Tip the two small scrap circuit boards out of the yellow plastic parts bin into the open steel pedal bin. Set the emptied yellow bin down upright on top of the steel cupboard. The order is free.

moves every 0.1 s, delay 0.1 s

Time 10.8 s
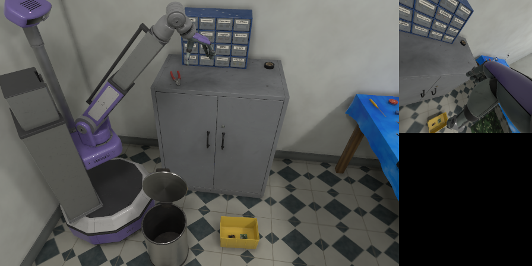C540 R498615514500600500580500560093t515490622i521603619m504605623r487605619l472601598e462584500

hold
R500501500
R500506500e499506499
R499513500e500514500
R499520500e499520500
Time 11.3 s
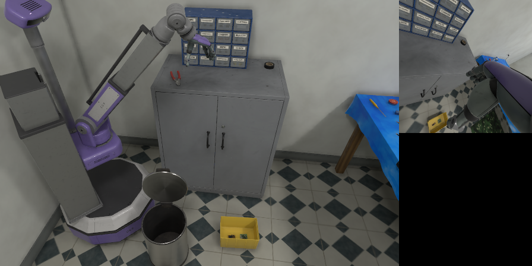C540 R498619514500600500580500560093t515490622i521603619m504605623r487605619l472601598e462587499

R500525500e500525500
R500528500e500528500
R500526501e500526500
R499519501e499520500
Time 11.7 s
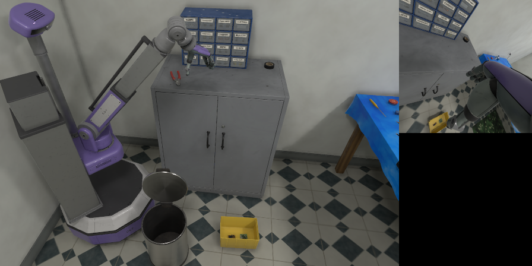C540 R498629514500600500580500560093t515490622i521603619m504605623r487605619l472601598e462595499

R499519500e499519501
R500521500e500521500
R500519500e500520500
R500519500e500519500
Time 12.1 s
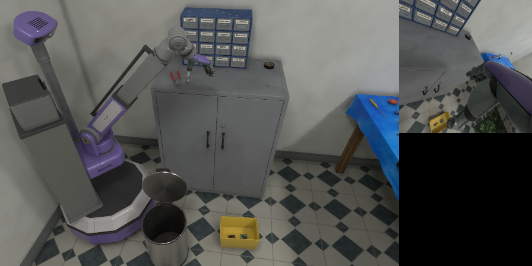C540 R498637514500600500580500560093t515490622i521603619m504605623r487605619l472601598e462605500

R499519500e500520500
R500518500e500519500
R500519500e500520500
R499519500e500520500
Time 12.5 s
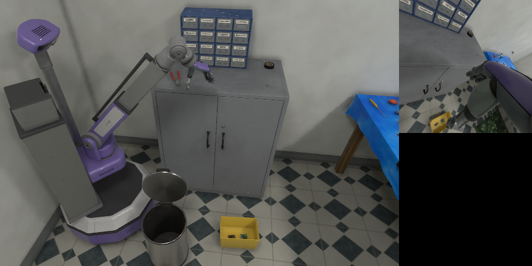C540 R498647514500600500580500560093t515490622i521603619m504605623r487605619l472601598e462615499

R499514500e500515500
R500507500e501508501
hold
hold
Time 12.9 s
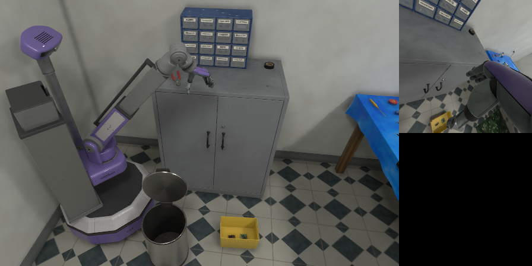C540 R498651514500600500580500560093t515490622i521603619m504605623r487605619l472601598e462619499

hold
hold
R501504501502502499500
R504510501504505498500t500501500i500499500m500498500r500498500l500499501
R508520501507508496500t500505501i500498501m500499500
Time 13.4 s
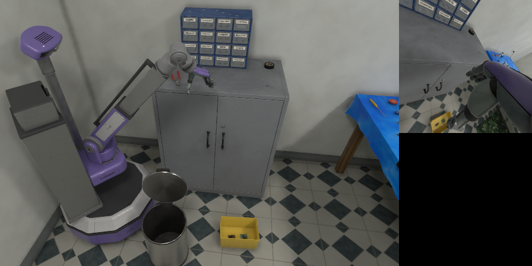C540 R498651515500600501581499559093t515490622i521603619m504605623r487605619l472601598e462620499

R511527501510511495500t500501500i500499500m500499500r500499500
R512531502512513495500t500503500i500499500m500499500r500499500l500499501
R512531502513514495500t500512502i500495502m500496501r500498500l500498501
R513533502513515494500t500501500i500498501m500497500
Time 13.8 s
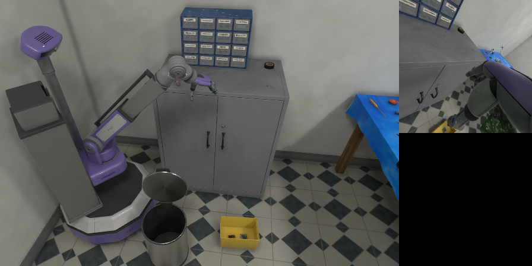C540 R503661515508599514588487545093t515493622i521602620m504604623r488604620l472600599e459633498

R513533502512515494500t500505500m500498500r500497500l500498501
R513533502512514494500t501517500i500493502m500494500
R513533502513514494500t500498499i500498501m500499500r500498500l500501500
R513534502513514495500t500499500i500498501m500499500r500498500l500499501
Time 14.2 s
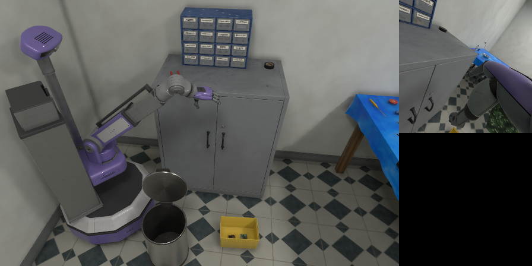C540 R510677517522593530594472519076t515506623i521596621m504598623r488600620l472598600e455658499

R513534502513514495500t500491499m500499500r500497500l500498501
R513534501513514495500t500497499
R513535501513514495500t500498499i500498500m500499500r500499500l500499500
R513536501513514495500i500499500m500501499r500498500l500498501
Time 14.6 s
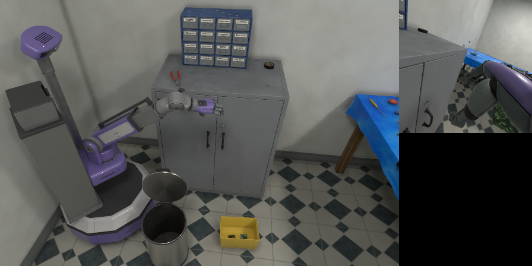C540 R516691518536584542593464494083t515499622i521596621m504597623r488597620l472596601e453677501

R513536501513514495500t500507501i500496501m500499500r500497500l500497501
R513537500513514496500t500501500i500498501m500499500r500499500l500504498
R513539500513514497500t500504500i500497501m500496500r500497500l500502499
R514541500512515497500m500495500l500501500
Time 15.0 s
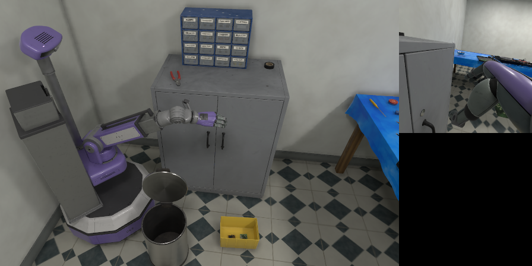C540 R523706518550572549587462468078t515502623i521593622m504597623r488595620l472596601e452697506

R515543499512515498500t500503500i500497501r500496500l500495502
R515546499511515499500t500501500i500499500m500499500r500497500l501494503
R516549498511516500500t500511500i500493501m500497500r500496500l501493503
R517552497510516501500t500499500i500499500m500499500r499500500l500504498
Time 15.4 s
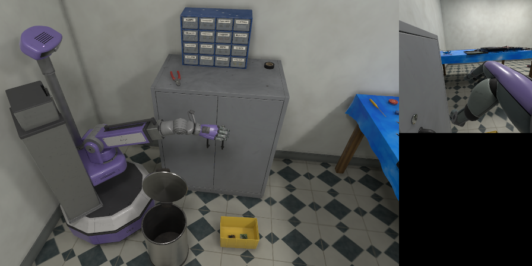C540 R528722517561563549578466447073t515504622i521590623m504592623r488591620l472593602e452711510

R517554495509515502500t500501499i500496500m500495500r500497500l500503499
R517554494508514503500t500500499m500495500r500497500l500501500
R516553493508513503500i500497500m500495500r500496500l500495502
R516553492507512504500t500503500i500498500m500496500r500496500l500492503
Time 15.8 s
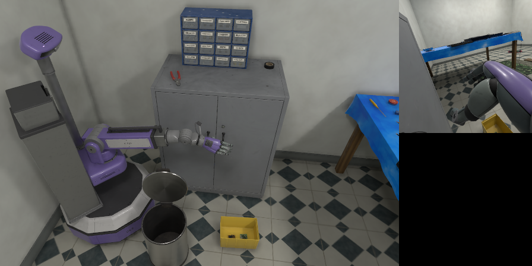C540 R537748515571556543563478425064t515507622i521586623m504588623r488588620l472593603e459733516

R515554491506511504500t500503500i500497500m500496500r500496500l500496502
R514554489505511504500i500497500l500497501
R513553488504510504500t500502500i500496500m500496500r500496500l500497501
R512552488504510504500t500502500l500496501
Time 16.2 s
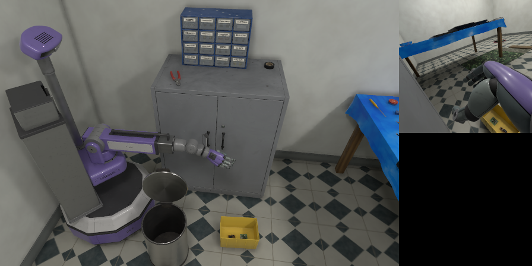C540 R543771510574556537551489415057t515511622i521583623m504583623r488584620l472587605e466750517

R511553487504510505500t500503500i500497500m500496500r500496500
R510552486503510505500t500503500l500497501
R510553485502510505500t500503500i500497500m500497500r500497500l500499500
R509552485502510505500t500503500m500498500l500499500
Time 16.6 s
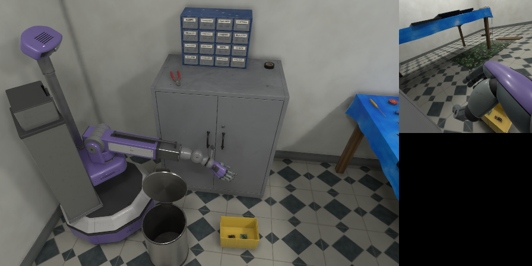C540 R548794504575559529539496408051t515514622i521580623m504579623r488580620l472583606e474766517

R508552484501510506500t500503500i500497500m500497500r500497500l500496501
R507552483500510508500t500503500l500497501
R506552483499509509500t500503500i500497500
R506552483498509510500t500512498i500493500m500496499l500498500
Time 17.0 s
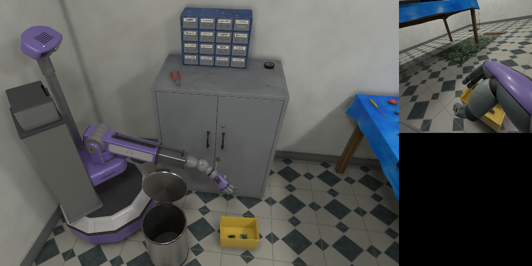C540 R551814498574564521527500404045t515517622i521577623m504577623r488577620l472580607e480778516

R506552483498510511500t500499500i500500501m499500500l500499500
R505551484497510512500t500501500i500501500m499500500l500499500
R505550485497510514500t500496501i500504500m500502500l500499500
R505549486496510515500
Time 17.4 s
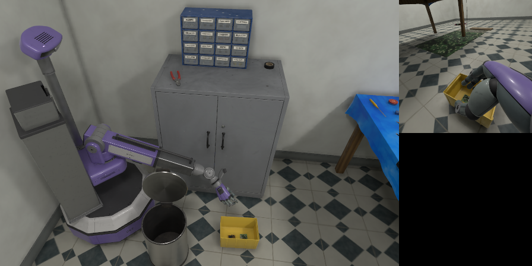C540 R553839489563577508512500401040t515520621i521575623m503575623r488577620l472579607e493796515

R505546487496510514500i500501500l501499500
R503536490497508511500l501499500
R502523494498505507500
R501510497499503504500
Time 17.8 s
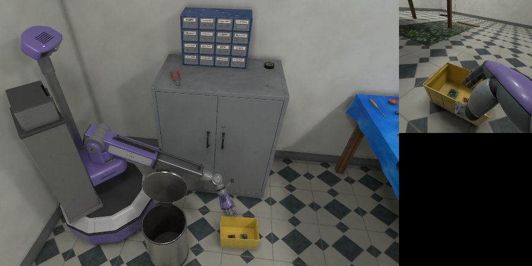C540 R554856484550587498501497400042t515519622i521576623m504576623r488577620l473578607e503806515

hold
hold
hold
R500499500
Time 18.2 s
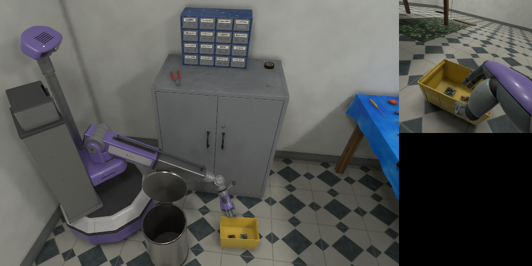C540 R554859483547588496498497400042t515519622i521576623m504576623r488577620l473577607e505808515

hold
R500498500
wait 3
R498506499i500499500m500499500l500499501
R496513499500499500500t500502500i500498500r500498500
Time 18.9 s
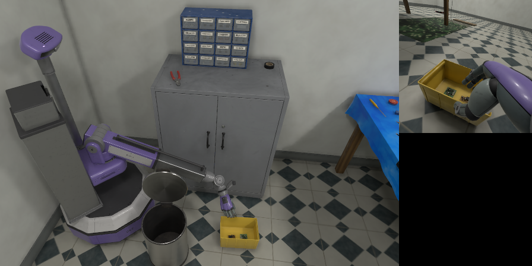C540 R554859483547588496498497400042t515519622i521576623m504576623r488577620l473577607e505808515

R495521499t500503500i500497500m500500501
R495526498t500511498i500493499m500498500r500495500l500497500
R497527499t500502500i500496500r500497500l500498500
R499525500t500503500i500496500m500494500r500495500l500496500
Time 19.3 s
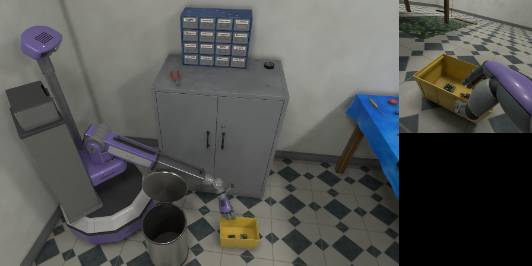C540 R553867483547588497499497400037t515523622i521573623m504576623r488574620l473576607e504815515

R500522500t500501501i500497500r500495500l500495500
R500519500i500495500m500495500r500494500l500493500
R499515500t500503500i500495500m500495500r500495500
R500510500t500504500m500495500
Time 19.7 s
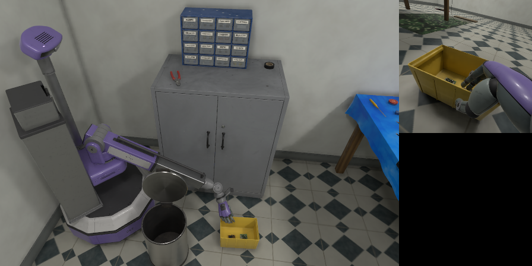C540 R552878483547588496499497400026t515527622i521567623m504569623r488567620l473569607e504825515

R500505500t500502500m500499500
Rt501513496i500493498m500497498
Rt499500500i500499500m500498500
Rt499502500i500499500m500496500r500498500l500498500
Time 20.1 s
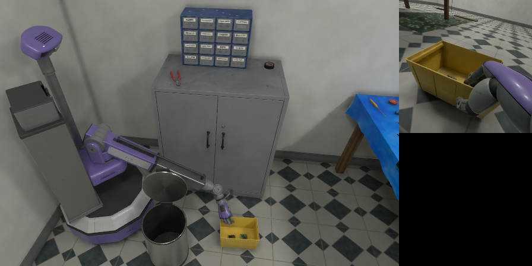C540 R552880483547588497499497400014t516534620i521561622m504565622r488565620l473567607e504827515

Rt499499502i500500501r500494500l500496500
Rt500502501i500497499m500496500
Rt500503500i500496499m500496500r500494500l500497500
Rt500504500m500496500r500494500l500497500
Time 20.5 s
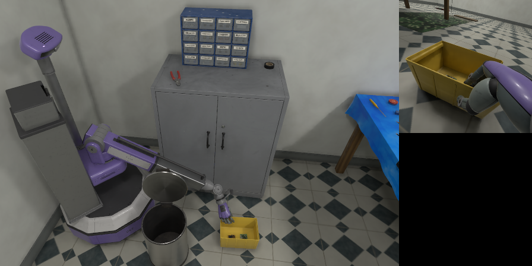C540 R552880483547588497499497400013t515533622i521561622m504562623r488560620l473564607e504827515

Rt500504500i500501500m500496500r500494500
Rt500504500m500496500r500494500l500498500
Rt500504500m500496500l500497500
Rt500504500m500496500r500499499
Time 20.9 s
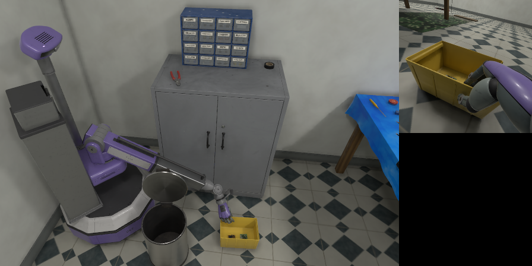C540 R552880483547588497499497400006t515538622i521560622m504557623r487554620l473561607e504827515

Rt500504500m500495500l500497500
Rt501508497i500501500m500498499r500501499
Rt503524487i499491497m500493496
Rt506537474i499482493m501488493r501498499
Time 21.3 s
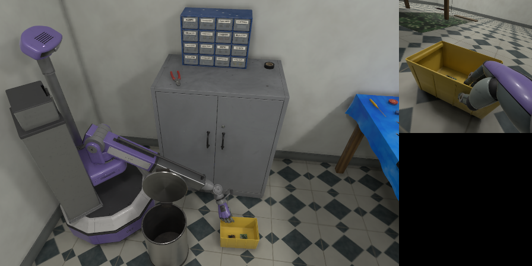C540 R552880483547588497499497400002t515540622i521560622m504555624r487554620l473558608e504827515

R500500500t507539471i499480492m501485491r501494498
Rt507537473m502483491r501490496l500499500
hold
Rm499483491r501492497
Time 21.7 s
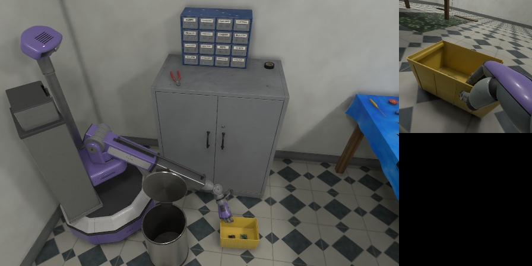C540 R552881483547588496499496400000t516544620i517556620m504555623r487555620l473557607e504827515

Rr502493497
hold
hold
R496499501501500500500
R493499504501499500500
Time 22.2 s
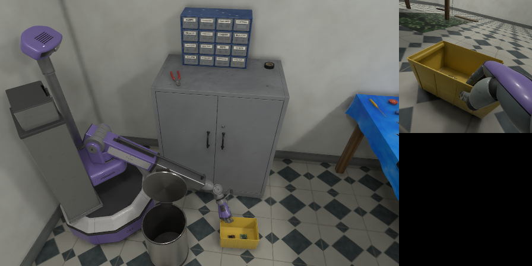C540 R552881483547588497500496400000t515544620i517556620m503555623r488555620l473556607e504827515

R487498507500498500500
R481497510500496500500t506536474i503482493r501492497
R476496513501495500500
R474496515501494500500r500494498
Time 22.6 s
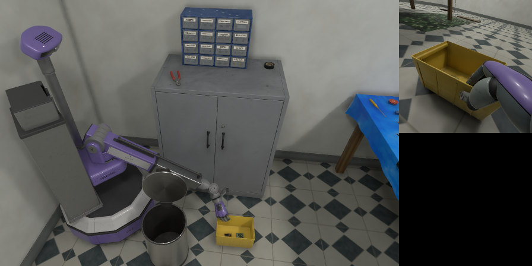C540 R546880486547588499505496400000t515544620i517557621m503555623r488553619l473556607e498826516

R471497517501494500500i503481492r500497499
R468498518501493500500m502483491r500499499
R466498519501492500500t503535475r500501500
R465498519500491500500i498481492r500500499
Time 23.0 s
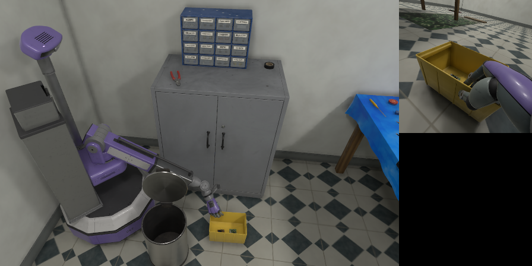C540 R533879494547588504515497401000t518545620i523558621m503554623r488552619l473556607e484825520

R463499520500491500500i497481492r500496499
R463499520501491500500
R464499520501491500500i492484493m502484490r501496498
R465499520501491500500i492485494m502483490r501498499
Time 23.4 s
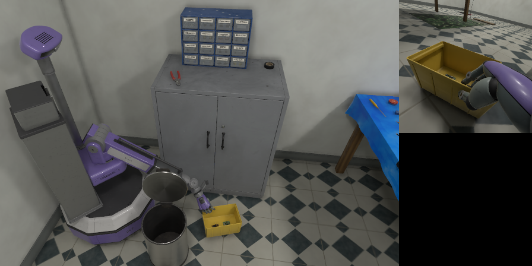C540 R516879504546588511529497404000t518544620i527557621m503555623r487554619l473556607e462823525

R466500519500491500500i493484493
R467500518500492500500t502534475i498481492m501482489r501494498
R470501516501492501500
R473502514501493501500t502534476i501480491r500496498
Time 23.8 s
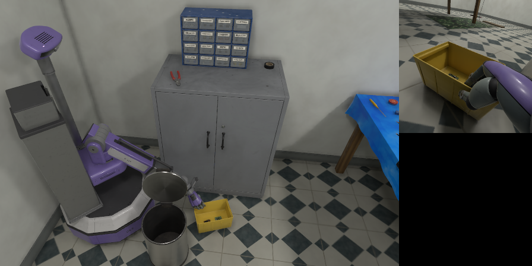C540 R504879511544588516540496408000t517545620i520558621m504555623r488552619l473556607e450822528

R476502513501494500500r500499499
R480503511501495500500
R486503508t501534476i501479491r501498499
R491503505501498501500
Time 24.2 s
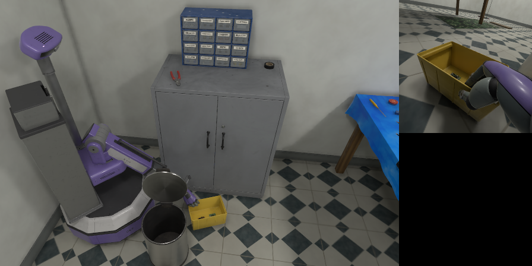C540 R495879516543588520547497412000t518545620i518558621m504555622r488552618l473556607e439821530

R495503503
hold
R500503500500500500500t499533477i498480492
hold
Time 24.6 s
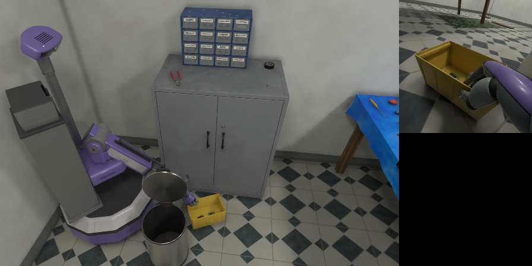C540 R493880518542588521549497413000t519545620i522558621m504554622r488552618l473556607e437821530

hold
Rt499526484i503483493m501486493r500499500
Rt499509496i502494498m500495498
Rt500499500i501500500m501500500r500501500
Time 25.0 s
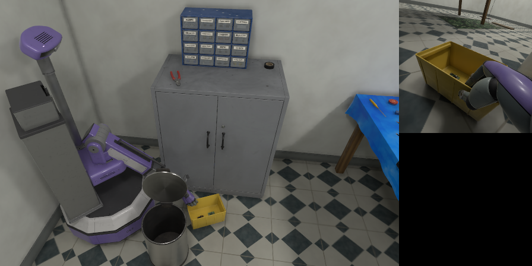C540 R493879518542588520549497413000t518545620i519557621m503554622r488552618l473556607e437821530

Ri499501500m501501500l500501500
Rt499500500m501501500r500501500l500502500
R501502500t499500500i500501500m500501500r500502500
Rt499498500i499503500m501503500r500503500l500504500
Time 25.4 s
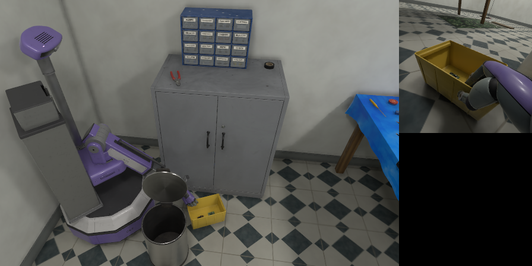C540 R493880518542588521549497413000t519543621i518559621m504557623r488553618l473558607e437822530

Rt498491500i500510501m501509500r500508500l500509500
Rt497486500i501512501m500509500r500509501
Rt497489501i502509501m500506500r499509501l500506500
Rt498494501l500503500
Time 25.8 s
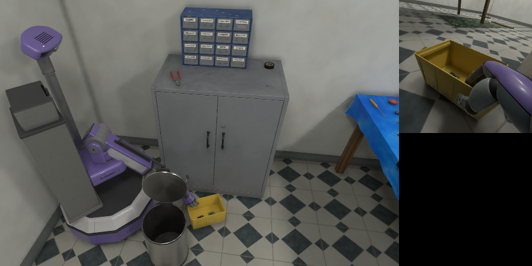C540 R493880518542588521548497413019t517533621i519569622m504565623r488561619l473566607e437822530

Rt499499501i502500501
Rt500497500i501503500m500503500r500505500l500504500
R500496500t500493500i501506500m500507500r500508500l501505500
R500492500t500497500i500502500m500502500r500503500l500502500
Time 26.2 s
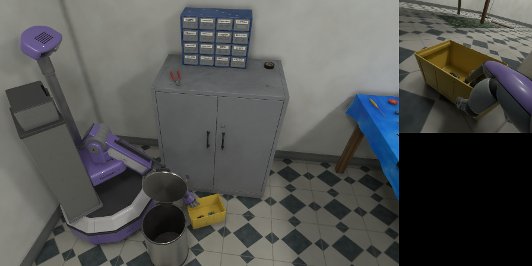C540 R493880518542588520548497413026t515529622i521572623m504567623r487567619l473569608e437822530

R500483500t500496500i500503500m500503500r500503500l500502500
R500474500t500497500i500502500m500502500r500502500l500502500
R502466499500499500500t500494500i500506500m500506500r500506500l500505500
R505462498500498501500t500498500i500502500m500503500r500502500l500501500
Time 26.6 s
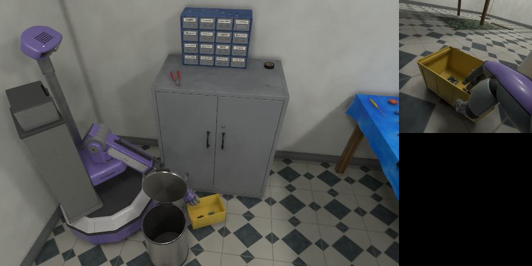C540 R493872518542588520549497413036t515524622i521577623m504571623r487572620l473572608e437816530

R515465495499494503500t500496500i500503500m500504500r500504500l500505500
R526470492499489505500i500501500r500502500
R534478494499485506500i500499500
R536483497498483507500
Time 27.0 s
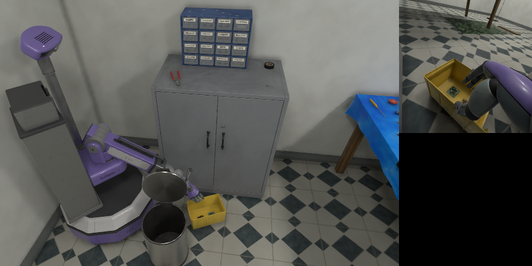C540 R500858515534591524558500419043t515520622i521580623m504576623r487576620l473577607e442802526

R535488500498482507500i500497500
R532492502498481507500i500497500
R528495502498481507500
R525497502497481506500
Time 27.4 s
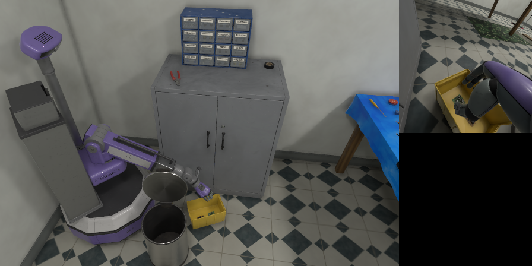C540 R514854515517594528577505436043t515519622i521577623m504576623r487577620l473578607e457796519

R523499502497482505500
R521499501497482505500
R519500500497481505500
R517501500496481504500
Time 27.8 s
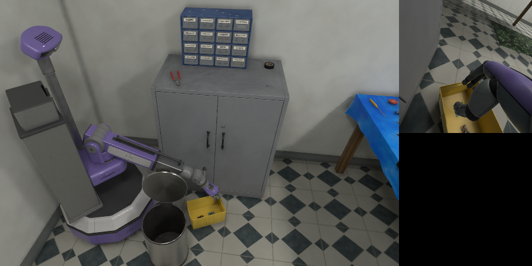C540 R523854516502596527591510459042t515519622i521576623m504576623r487577620l473578607e471794514

R517501500496481504500
R515501499495482503500
R514502499495482502500
R513502498495481502500
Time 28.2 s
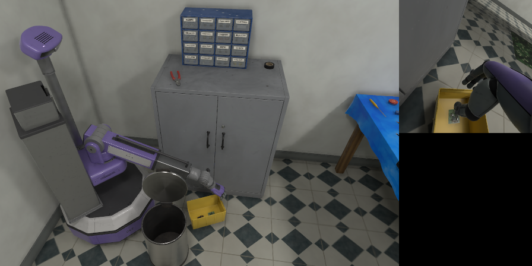C540 R530855515490598519598513484042t515519622i521576623m504576623r487577620l473578607e483794510

R512503498495481502500
R511504498495482501500
R510505497495482500500
R510506497495482500500
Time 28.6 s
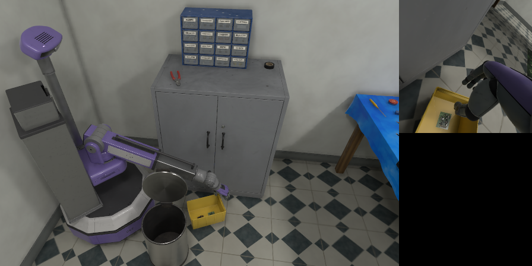C540 R535856514484598508598516511042t515519622i521576623m504576623r487577620l473578607e492794508

R509507496494482500500
R507507497494483499500
R505506497496486499500
R504504498497490500500
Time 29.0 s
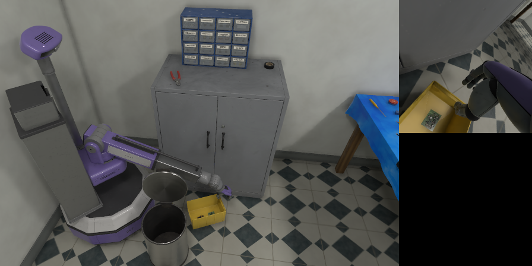C540 R538860512484599495592517536042t515519622i521576623m504576623r487577620l473578607e499797505

R502502499499495500500
hold
R500499500500500500500
hold
R500500500
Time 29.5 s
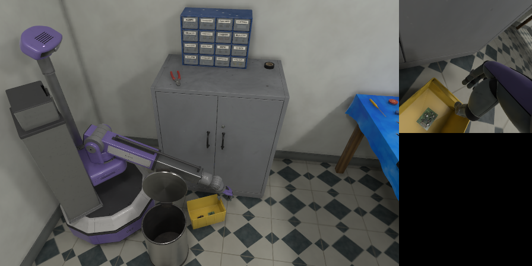C540 R539861511484598493590518540042t515519622i521576623m504576623r487577620l473578607e500798505

R499507500
R499515500t500501500i500499500m500498500r500499500l500499500
R499523500t500503500i500498500m500499500
R499527500t501511498i500494499m500497499r500496500l500497500
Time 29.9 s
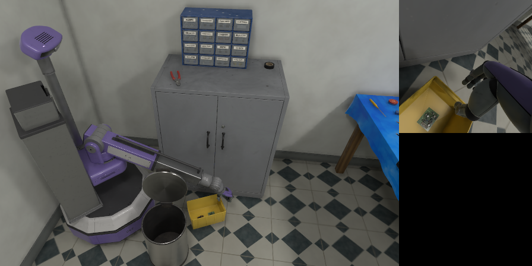C540 R539865511484598493590518540041t515519622i521575623m504576623r487576620l473577607e500801505

R499529500t500502500i500497500m500497500r500497500
R500528500t500505500i500497500m500498500r500496500l500496501
R500527500t501516496i500490499m500494499r500497500
R500525500t500501501i500499500m500498500r500497500l500496500
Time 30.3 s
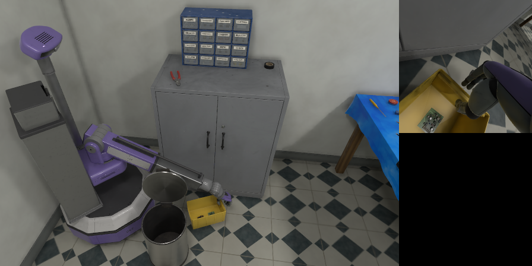C540 R538878511484598493590518540032t515525621i521571623m504573623r487572620l473574608e501811505

R499523500t499499501i500498500m500496500r500497500l500497500
R500522500500500499500t500500501i500499500m500499500r500494500l500495500
R500520500t500498500i500501500m500500501r500499500l500499500
R500517500t500503500i500498500m500497500r500497500l500496500
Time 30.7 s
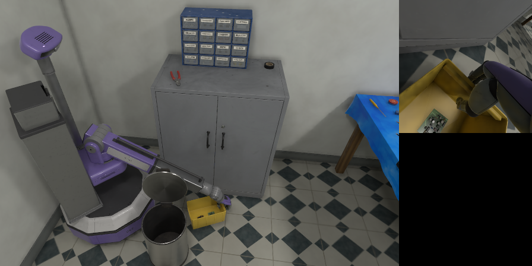C540 R538888511484598493590517540023t515530621i521567623m504569622r487567620l473569608e501821504

R500511500t499502501i500498501m500496501r500496500l500496500
R500507500m500495500
R499504500t500502500i500496500m500495500
Rt501507497i500496499m500498499r500497500l500497500
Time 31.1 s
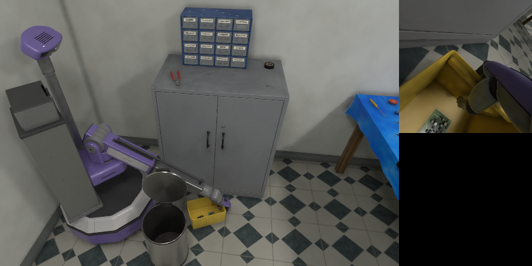C540 R538893511484599493590517540018t515532622i521565623m504565623r487563620l473565608e501826504

Rt502513494i500493498m500498498
Rt502518493i500491498m500497498
Rt504526486i499486495m500493497
Rt505530480i499482492m500490496
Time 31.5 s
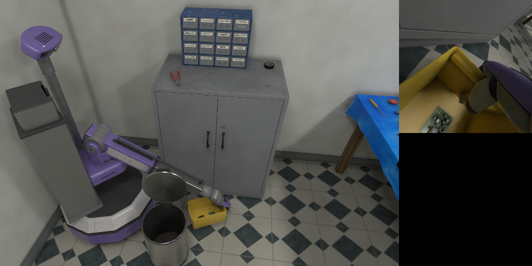C540 R538893511484599493590517540000t517544618i521559622m504560621r487561620l473563608e501827504

Ri499480491
Rt505528481i500476490m500492497r500497500l500497500
hold
Rt503529481i496475490m501491497r500496500l500497500
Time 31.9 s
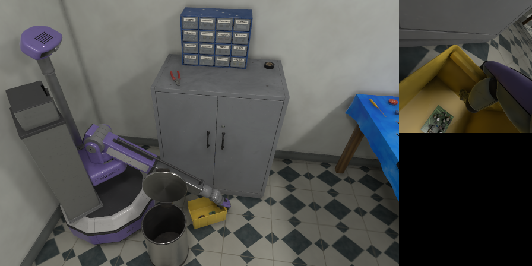C540 R538893511485599493590517540000t518546617i522559622m504557620r487559620l472561608e501827504

R500499500t503530480i497474489r500497500l500497500
R501500500m501490496
Rt504531479i498473488m500489496r500497500l500497500
hold
Rt504532478
Rm500489495r501492497
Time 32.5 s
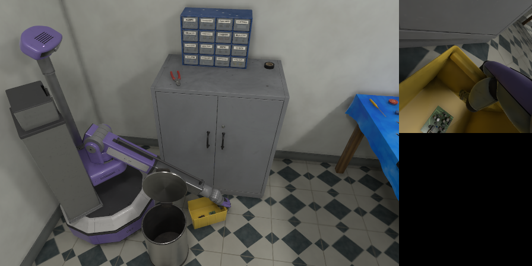C540 R539893512485599493590517540000t517545618i521558622m503556621r487554620l472556607e501827505

R500501500
Rt504533477r501494498
hold
hold
R499502499500500501500r501497499
hold
R499503499
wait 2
R499504499
R499504499499501502500
Rt503533477m502489494
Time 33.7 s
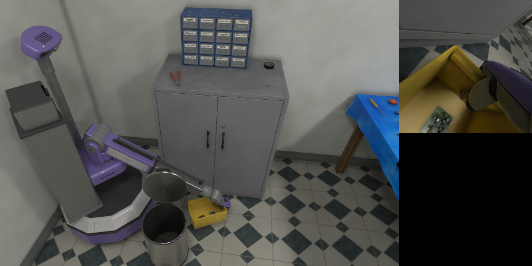C540 R539893512484599493590517540000t517545618i521558622m503556621r488554620l472556607e501827504

hold
R498505499
hold
hold
R498498499
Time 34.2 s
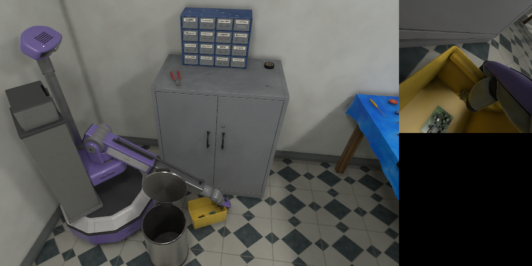C540 R539893511484598492590518540000t517545618i521558622m505556621r488554620l472556607e502827505

R498490499500500502500
R499476499499500503500
R501464500499500503500
R501463500499500503500
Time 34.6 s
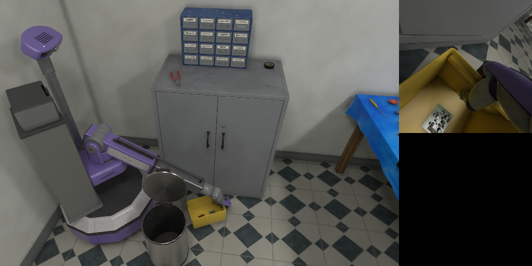C540 R538887511482598492590520540000t517545619i521558622m505556621r488554620l472556607e502822505

R500470500499500503500
R500482500t502532477i498472487r500499499
hold
hold
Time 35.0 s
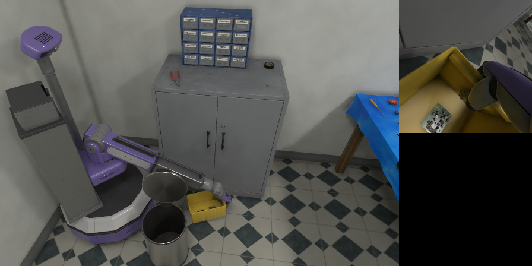C540 R538877511480597491589522540000t517545619i521559622m505556621r488554619l472556607e502812505

R501498500499500502500r500495498
hold
hold
R502490501500499502500r501497499
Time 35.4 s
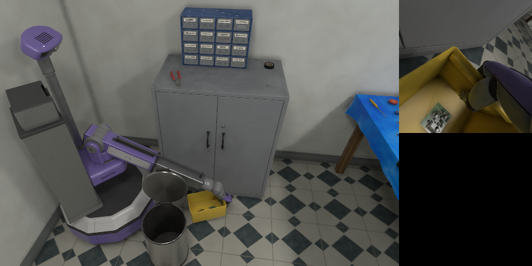C540 R538877511479597491589523539000t517545619i521559622m505556621r487552619l472556607e503812505

R504479502500498502500
R508465504500497502500r501499500
R511453505499496502500
R512446505499496502500
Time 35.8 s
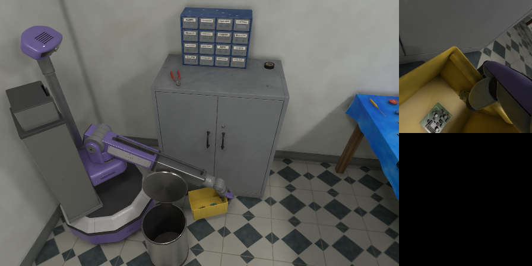C540 R541867512478597490587524542000t518545619i521559622m505556621r488553619l472556607e505805506

R513444504499496502500
R513443502500496502500m500488494r500500499
R512442501500496501500
R511442500500496501500
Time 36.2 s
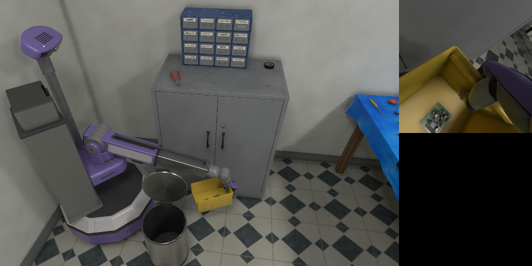C540 R547841513478597488584525548000t518545619i521559622m506556621r488554619l472556607e512780507

R511443499500496501500t501532477r500497499
R511442497501497500500
R509442496501497499500
R508442494501498498500
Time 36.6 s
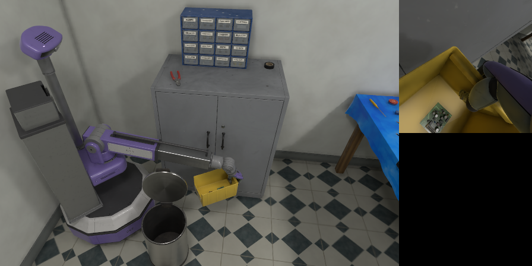C540 R551817512481597488582523553000t517545619i521559622m506556621r488553619l472556607e515759505

R507442493501498497500
R506443492502498496500
R505442490503498496500
R502443486503499495500
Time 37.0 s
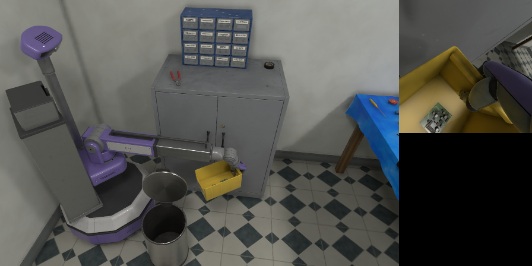C540 R554796510487599490582516555000t517545619i521559622m506556621r488553619l472556607e515745501

R500444482503499494500
R498445480504499492500
R496447478505499491500
R493448474505499491500
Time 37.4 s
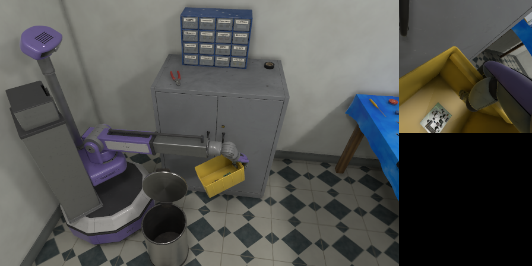C540 R554770501501600497582501557000t517545619i521559622m506556621r488553619l472556607e508723490

R491450471505499491500
R488451469506499489500
R486454467506500488500
R482458464506500488500m499488493r500499500
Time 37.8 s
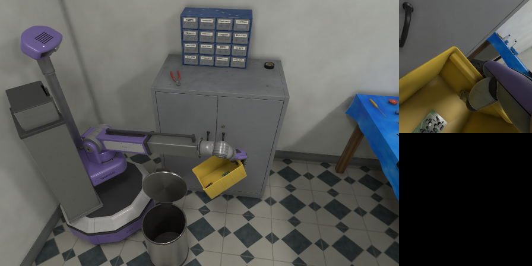C540 R550751488518598505580482557000t517545619i521559622m506556621r488553619l472556607e498711475

R478461462506501487500
R473468460507501486500
R469474460507501486500
R463481460507502485500m502488493r501500500
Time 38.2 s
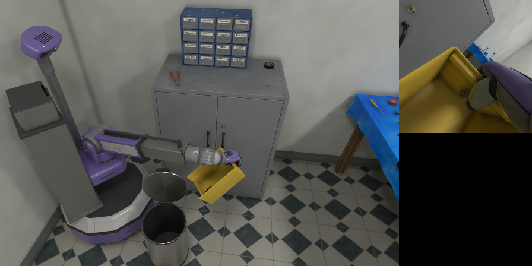C540 R540737472539591515574460554000t517545619i521559622m503555621r487553619l472556607e480708459

R459487462507503485500
R455495465507504485500
R452501468507505485500
R450508473506505486500
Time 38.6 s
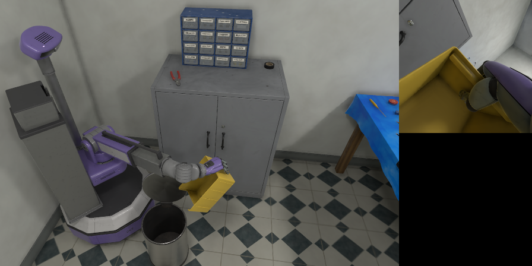C540 R524733459558579520566440546000t517545619i521558622m506556621r488554619l472556607e462713449

R448512476505506486500
R447516481505506487500
R447518485505506487500
R449519488504505487500
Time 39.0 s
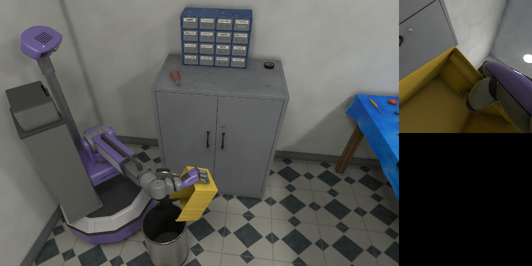C540 R502738449576562520554423535000t517545619i521558622m506556621r488554619l472556607e437728445

R452519491504504488500
R462515495503503491500
R476510498502502495500
R489505500501501498500
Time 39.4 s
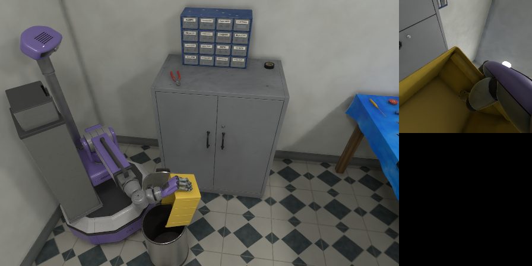C540 R483745446587546517541413527000t517545619i521558622m506556621r488554619l472556607e415745447

hold
hold
hold
hold
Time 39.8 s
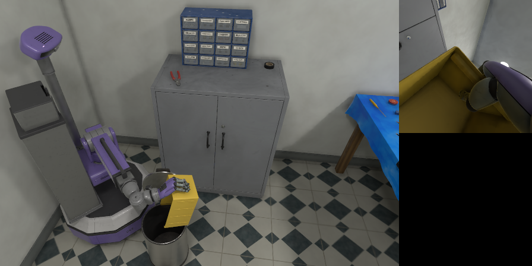C540 R483746446587546517541413526000t517545619i521558622m506556621r488554619l472556607e414746447

hold
hold
R499499501500500500500
hold
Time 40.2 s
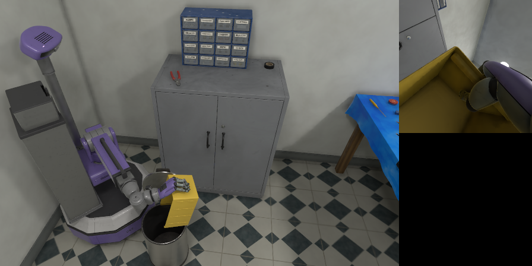C540 R483746446587546517541413526000t517545619i521558622m506556621r488554620l472556607e414746447

R500499501
hold
hold
R493501499501500497500
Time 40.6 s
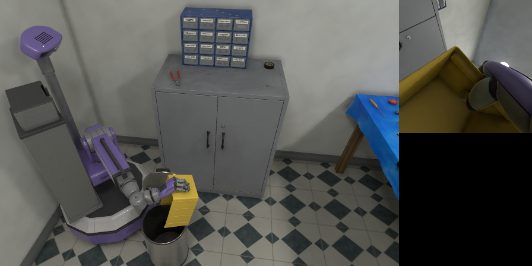C540 R483746446587546517541412526000t517545619i521558622m506556621r488554620l472556607e414746447

R485503498502500494500
R475507497503501489500t502533476i498473488r499499500
R468509496504501485500
R465509494505501483500
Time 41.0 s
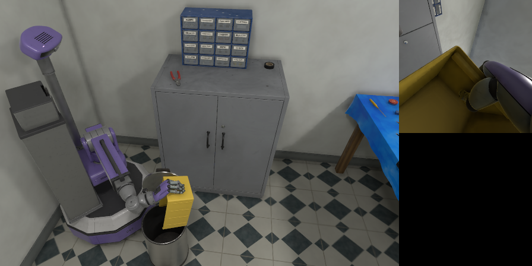C540 R473748444594531518527406522000t517545619i522558622m506556621r487554620l472556607e407755447

R466508494505500482500i498474488r500502500
R468506495504500481500
R471504495503501481500
R473502496503501482500m499488494r501492497
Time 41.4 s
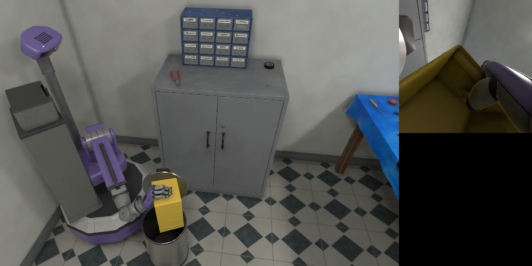C540 R459750442598503517500401516000t517545619i521557622m506556621r487556620l472556607e399769447

R474500497503501483500
R475499498503501484500r501494498
R476499499502502484500
R476500499502502485500r500499499
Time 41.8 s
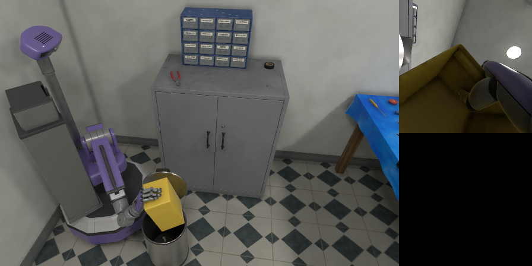C540 R450750441597482515480403513000t517545619i521557622m507555621r488552619l472556607e397776447

R476501499502502485500
R477501499502502485500
R479501500502502486500t503534476m498488493r501496499
R484500500502502489500
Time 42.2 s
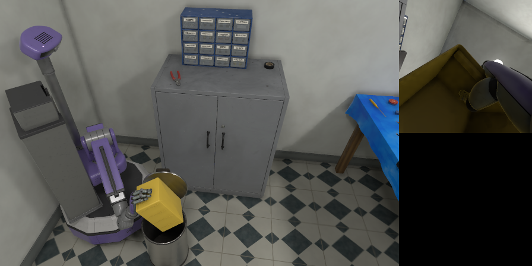C540 R439750440592461510460409512000t517545619i521557622m507555621r487553619l472556607e394783449

R490500501501501492500
R496499501m501489494r500498499
R499499501500500498500
hold
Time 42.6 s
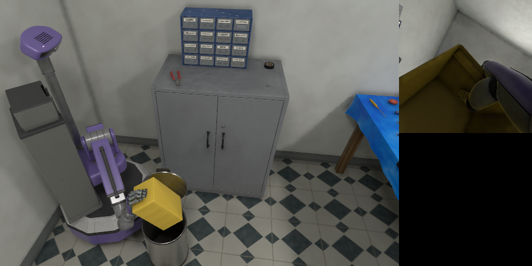C540 R435750440588453508453413511000t516545619i521557622m502555620r488553619l472556607e394786450

hold
R501499500500499499500
R501497500
R500493500500500499500e501495500
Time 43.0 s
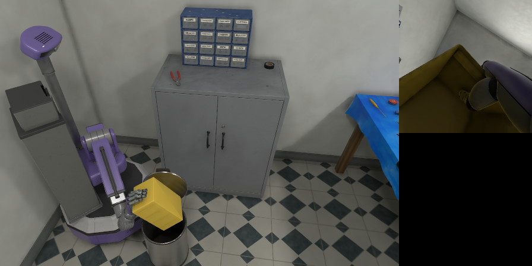C540 R435750440588453509452413511000t516545619i521557622m502555620r488553619l472556607e394786450

R500489501e500490500
R500486501e500487500
R500484501500500499500e501485500
R500480500e501481500
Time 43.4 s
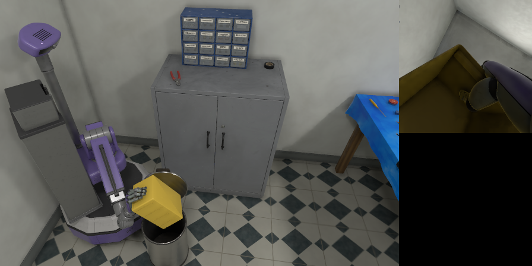C540 R435745440588453508452413511000t516545619i521557622m502555620r488553619l472556607e394783450

R501476500e501478500
R501473501e501475501
R500471501e500472501
R500471501e500472501
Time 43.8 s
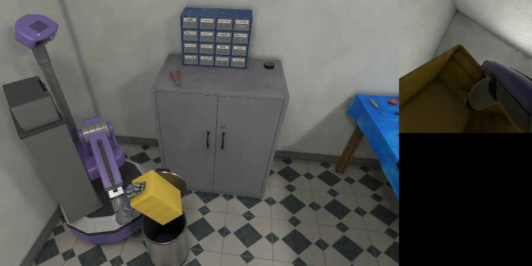C540 R435733440588452508452413511000t516545619i521557622m502555620r488553619l472556607e395770450

R500473500e500475501
R501474501e501475501
R500476501t502534475e501477501
R500476501e500477500
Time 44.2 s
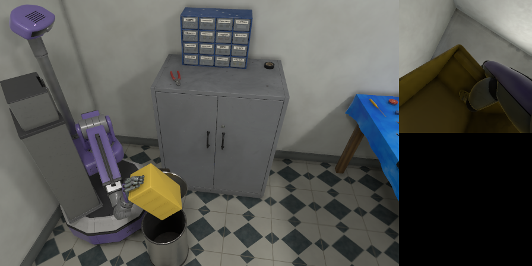C540 R435722440588452508452413511000t516545619i521557622m502555621r488553619l472556607e394759450

R500476500e500477500
R501476500e501477500
R501476501e501477500
R500475501e500476501
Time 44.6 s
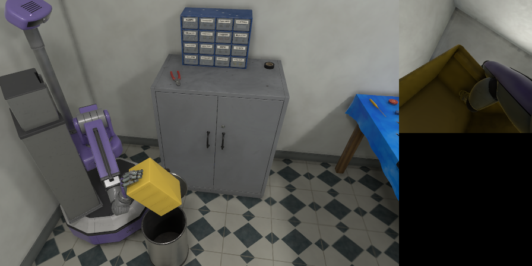C540 R435713440588452508452413511000t516545619i521557622m502555621r488553619l472556607e395750450

R500475501e500476501
R500475500e500476500
R501475501e501476500
R501475501e501476501
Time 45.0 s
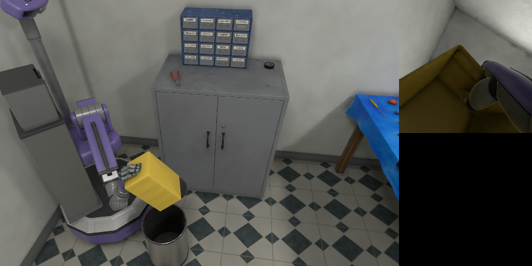C540 R435702440588452508452413511000t516545619i521557622m502555621r488553619l472556607e394739450

R500475501m503488493e500476501
R500475500e500477500
R500476501e500477500
R500477501m498489494e501478500
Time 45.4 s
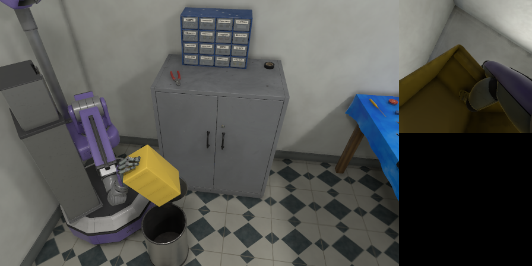C540 R435694440588452508452413511000t516545619i521557622m508555621r488553619l472556607e394732450

R500478501e501479500
R501478500e501479500
R501477501e501478500
R500476501e500477501
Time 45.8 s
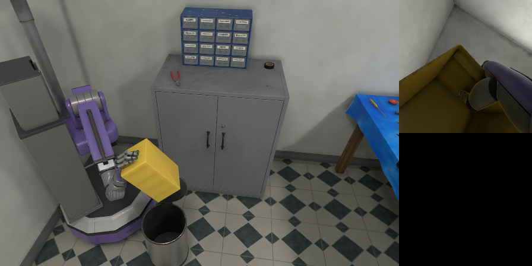C540 R435683440588452508452413511000t516545619i521557622m506555621r488553619l472556607e395720450

R500476501e500477501
R500476501e501477500
R501475501e501476500
R501476501e501477500
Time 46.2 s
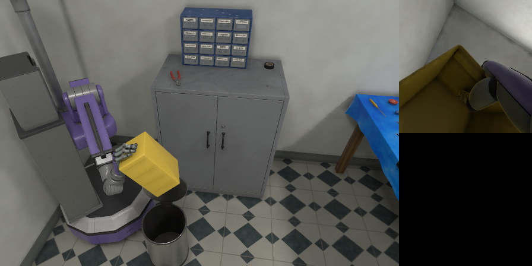C540 R435675440588452508452413511000t516545619i521557622m506555621r488553619l472556607e394713450

R500477501e500478500
R500479501t503535474m499488493r500498499e500479500
R500482500e501482500
R501485500
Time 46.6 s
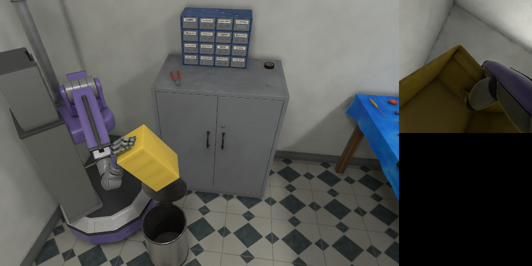C540 R435665440588452508452413511000t516545619i521557622m504555621r487553619l472556607e395702450

R500489501e501490500
R500493501
R500496501
R501498501
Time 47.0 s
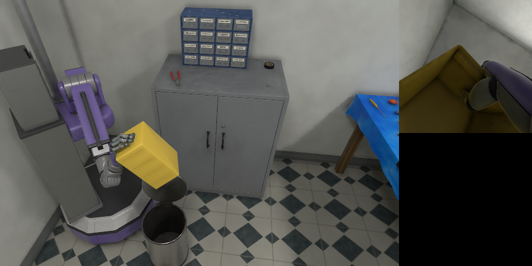C540 R435662440588452508452413511000t516545619i521557622m503555620r487553619l472556607e394699450

hold
hold
R507497502500499502500
R516495504500498505500
R529492508499497510500
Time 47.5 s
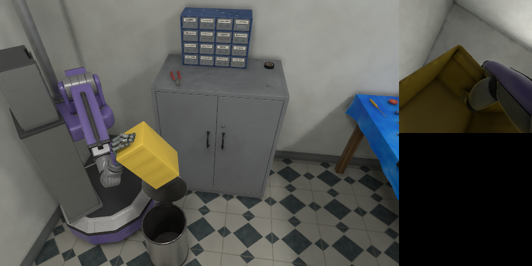C540 R436662440588454509453412511000t516545619i521557622m503555620r487553619l472556607e395699450

R539489511498496514500t504535474r501499500
R545487513497495517500
R547487515496494518500
R546486516496495518500
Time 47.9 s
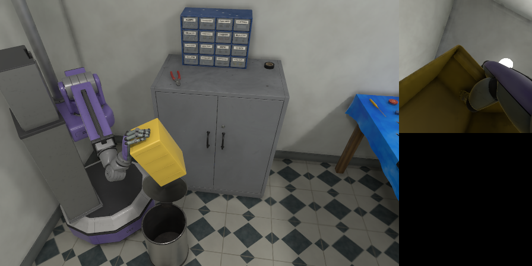C540 R452659444595472515470405511000t516545619i521557622m503555620r488554619l472556607e401690450

R545486518496496518500
R545485521495496518500
R543485523495496518500
R542484525495497518500
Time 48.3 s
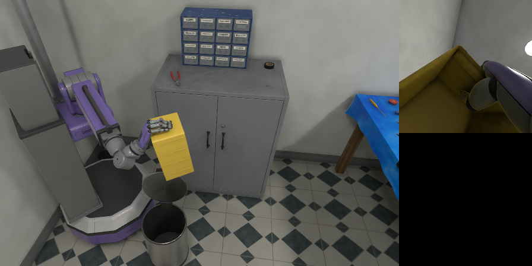C540 R471655451597499523495401515000t516545619i521557622m503555620r488554620l472556607e411677452

R541484528494498518500
R539484531494499518500
R537484533494500518500
R535484536494500518500
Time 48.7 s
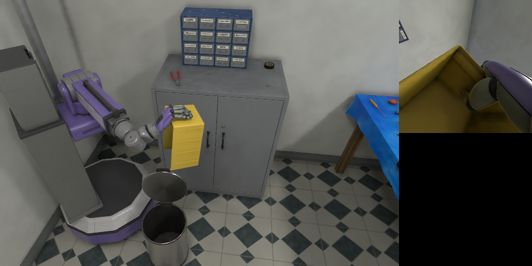C540 R491649464592530526524406524000t516545619i521557622m503555621r488554620l472556607e424657460

R533485538494501518500
R532485541494501519500
R531485544494502519500
R531485546494503518500
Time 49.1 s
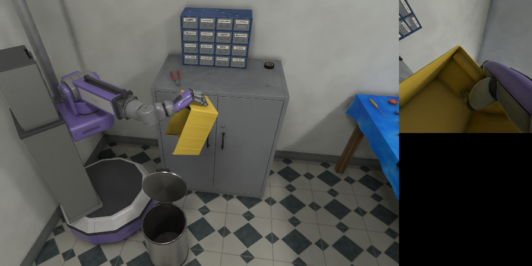C540 R504645478582553523545416531000t516545619i521557622m503555621r488554620l472556607e432644470

R530485547494503518500
R529486548494503518500
R529486549494503518500
R529487551495504518500
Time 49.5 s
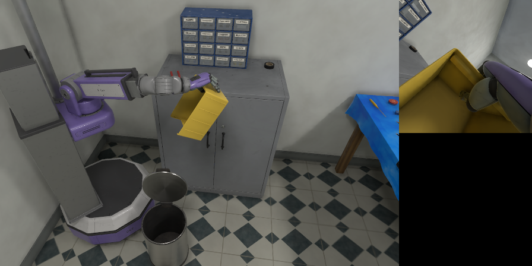C540 R517641497565574515567434535000t516544619i521557622m503555620r488554620l472556607e445628487

R528489551495505517500
R527491552496505517500
R526493552496505517500
R524495553496506517500
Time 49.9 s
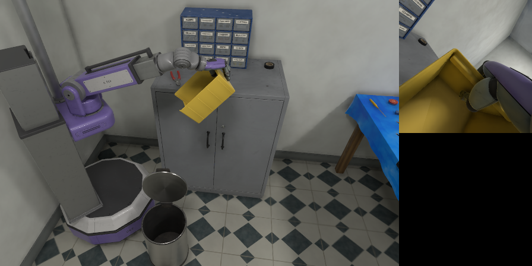C540 R529638517545589506583456533000t516545619i521558622m503555620r488554620l472556607e461614507

R522498553497506516500t505535473r499499500
R520502553498506515500
R519505553498507515500
R517509553499507514500i499473488r500502501
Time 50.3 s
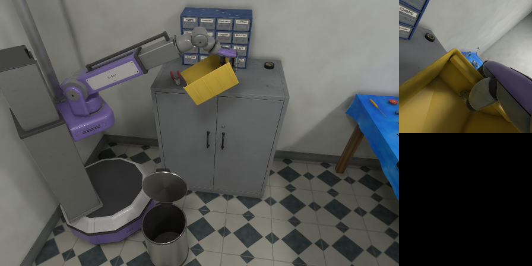C540 R538639539523597499594478527000t516545619i521558622m503555621r487554620l472556607e478605529

R514513552499507513500
R512517551499507513500
R511519550500508513500t504534474i499474488m501489495r501497498
R510521549501508513500
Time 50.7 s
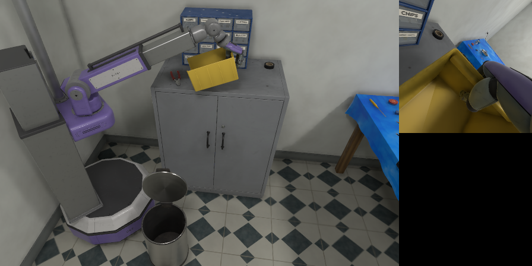C540 R545645561503600496599497516000t516545619i520558622m503556621r487556621l472556607e493604552

R509524547501508513500
R507525539501508511500t504535474i499473488m502488494r501495498
R505526530501507509500r500497499
R502524518501504506500
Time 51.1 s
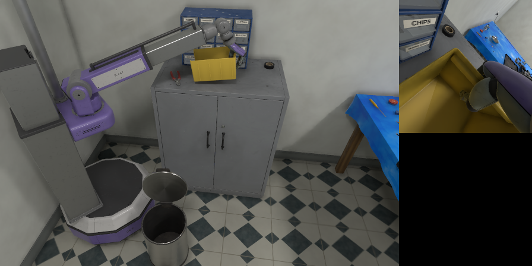C540 R549657583485599499599515503000t516545619i520558622m503555621r488553619l472556607e506611574

R500520508
R500515501
R500511499
R500507499
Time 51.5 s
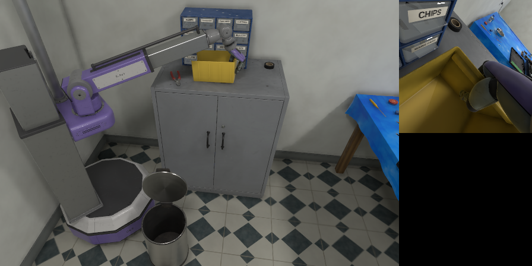C540 R549666586481598500598519501000t516545619i520559622m503555621r487553619l472556607e508618575

R499503499500500501500
Rr500499500
R499499500
hold
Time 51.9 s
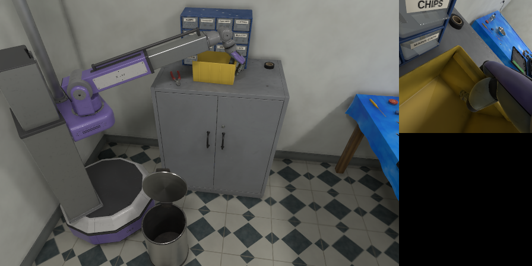C540 R549668586481598499598519501000t516545619i520558622m503555621r487553619l472556607e508619576

Ri499472487m502488493r500502501
R499500499t502528482i500478491m502491495
Rt500510495i500493498m501497499r500501500
Rt500499500i500501500m500501500r500499499
Rr500499499l500501500
Rt500499500i501501500m499501500r500501500l500502500
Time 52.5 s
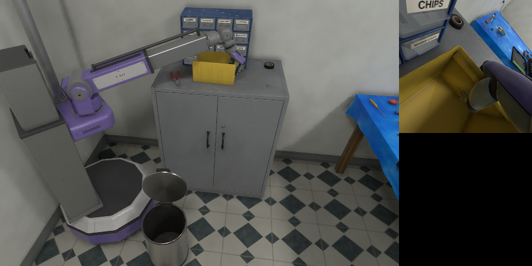C540 R549668586481598499598519501000t516543619i520560622m503556621r487554619l472556607e508619576

Rm500501500
Rt500498500i500502501m500503500r500504500l500504500
Rt499490501i500507501m500509501r500508500l500508500
Rt499486502i500508501r500511500
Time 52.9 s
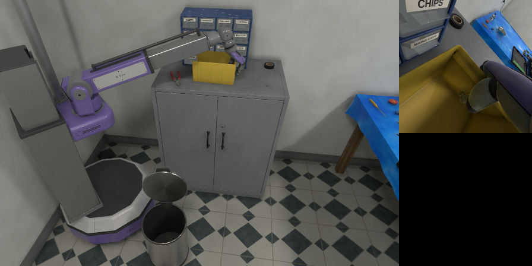C540 R549668586480598499598520501004t516542619i520562623m503559621r487556619l472559608e508619576

Rt499489502i501504500m501506501l501505500
Ri501500500m501502501l500504500
Ri500498500m501500501
Rt500498501i500500499m501501501r500502500l500504500
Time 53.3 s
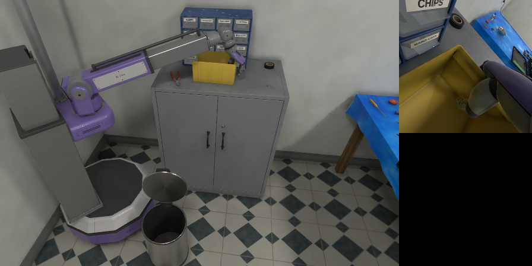C540 R549668586480598499598520501022t515530621i521567623m503566622r487566619l473567608e508619575

R499495499t500495501i500504500m501505501r500506500l500506500
R499489499t500499501i500501500m500501500r500502500l500502500
R499480500t500496500i500503500m500504500r500504500l500503500
R500473500t500501500i500499500m500499500r500499500l500499500
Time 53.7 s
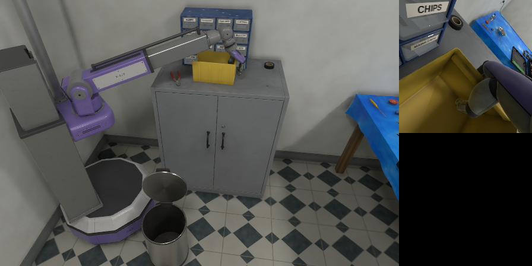C540 R549665586480598500598520501027t515527622i521569623m504569623r487570619l473571608e508617575

R500465499t500497500i500503500m500503500r500502500l500503500
R499459499t501500500i500500499m500500499r500499500l500499500
R497457499t500496500i500504500m500504500r500503500l500503500
R494458498t501500500i500500499m500499500r500499500l500499500
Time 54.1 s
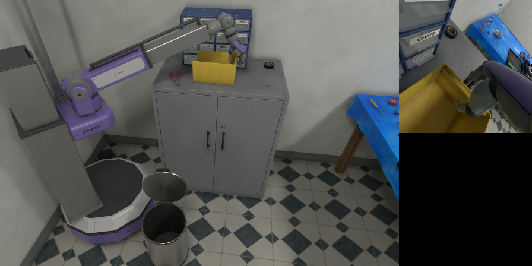C540 R549648586481598500598519501031t515525622i521570623m504571623r487571619l473572608e508601576

R484459495t500497500i500503500m500503500r500503500l500503500
R474461492t500499500i500501500m500501500r500501500l500501500
R466462489t500496500i500504500m500505500r500505500l500505499
R464465489t500499500i500501500m500501500r500501500l500501500
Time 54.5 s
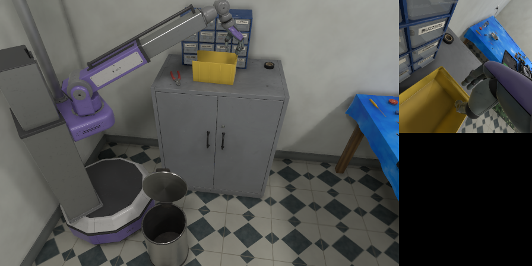C540 R539632583481598500598519501036t515523622i521573623m504573623r487573620l472575608e500587573

R470472491t500496500i500504500m500504500r500504500l500504499
R478481493t500493500i500506500m500506500r500506500l500506499
R489490496t500490500i500509500m500509500r500510500l500509498
R496496498t500489500i500511500m500511500r500511500l500510497
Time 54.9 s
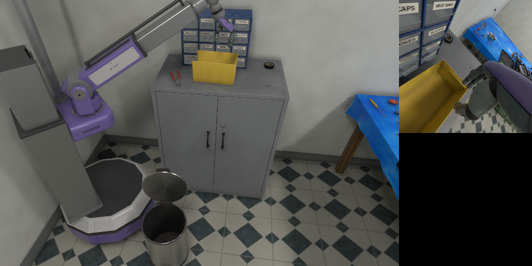C540 R530623581481598500598519501045t515518622i521578623m504578623r487578620l472580607e492581571

Rt500489500i500511500m500511500r500511500l500510497
Rt500490500i500510499m500510500r500510500l500508497
hold
hold
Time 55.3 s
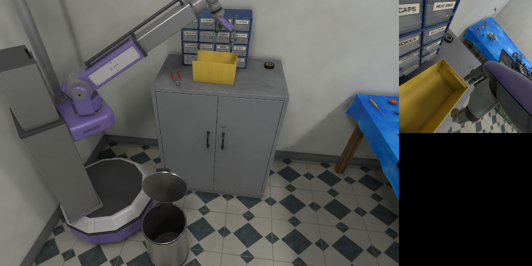C540 R530623581480598500598520501071t515505622i521591622m504591623r487591620l472591603e491580571

R499499499
R499499498
hold
hold
hold
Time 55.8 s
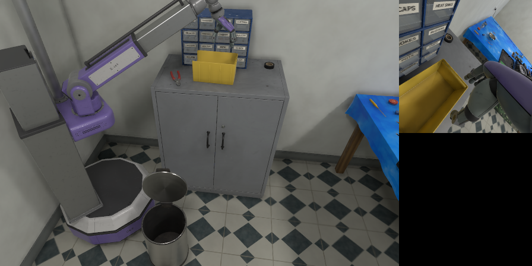C540 R530623580480598500598520501075t515502622i521592622m504593623r487593620l472592603e491580570

hold
hold
hold
hold
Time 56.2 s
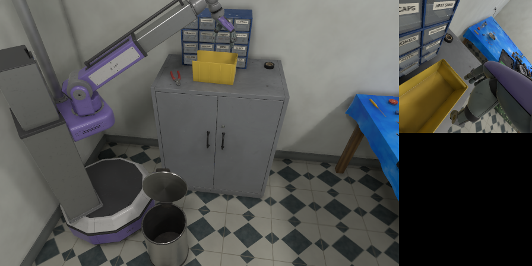C540 R530623580480598499598520501075t515502622i521592622m504593623r487593620l472592603e491580570

hold
hold
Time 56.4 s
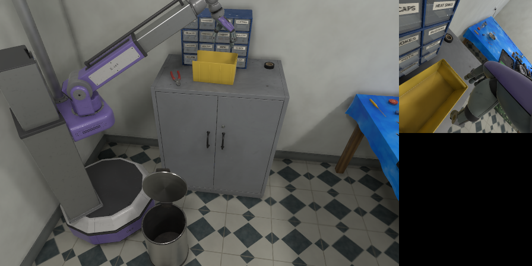C540 R530623580480598499598520501075t515502622i521592622m504593623r487593620l472592603e491580570

hold
hold
hold
hold
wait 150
done
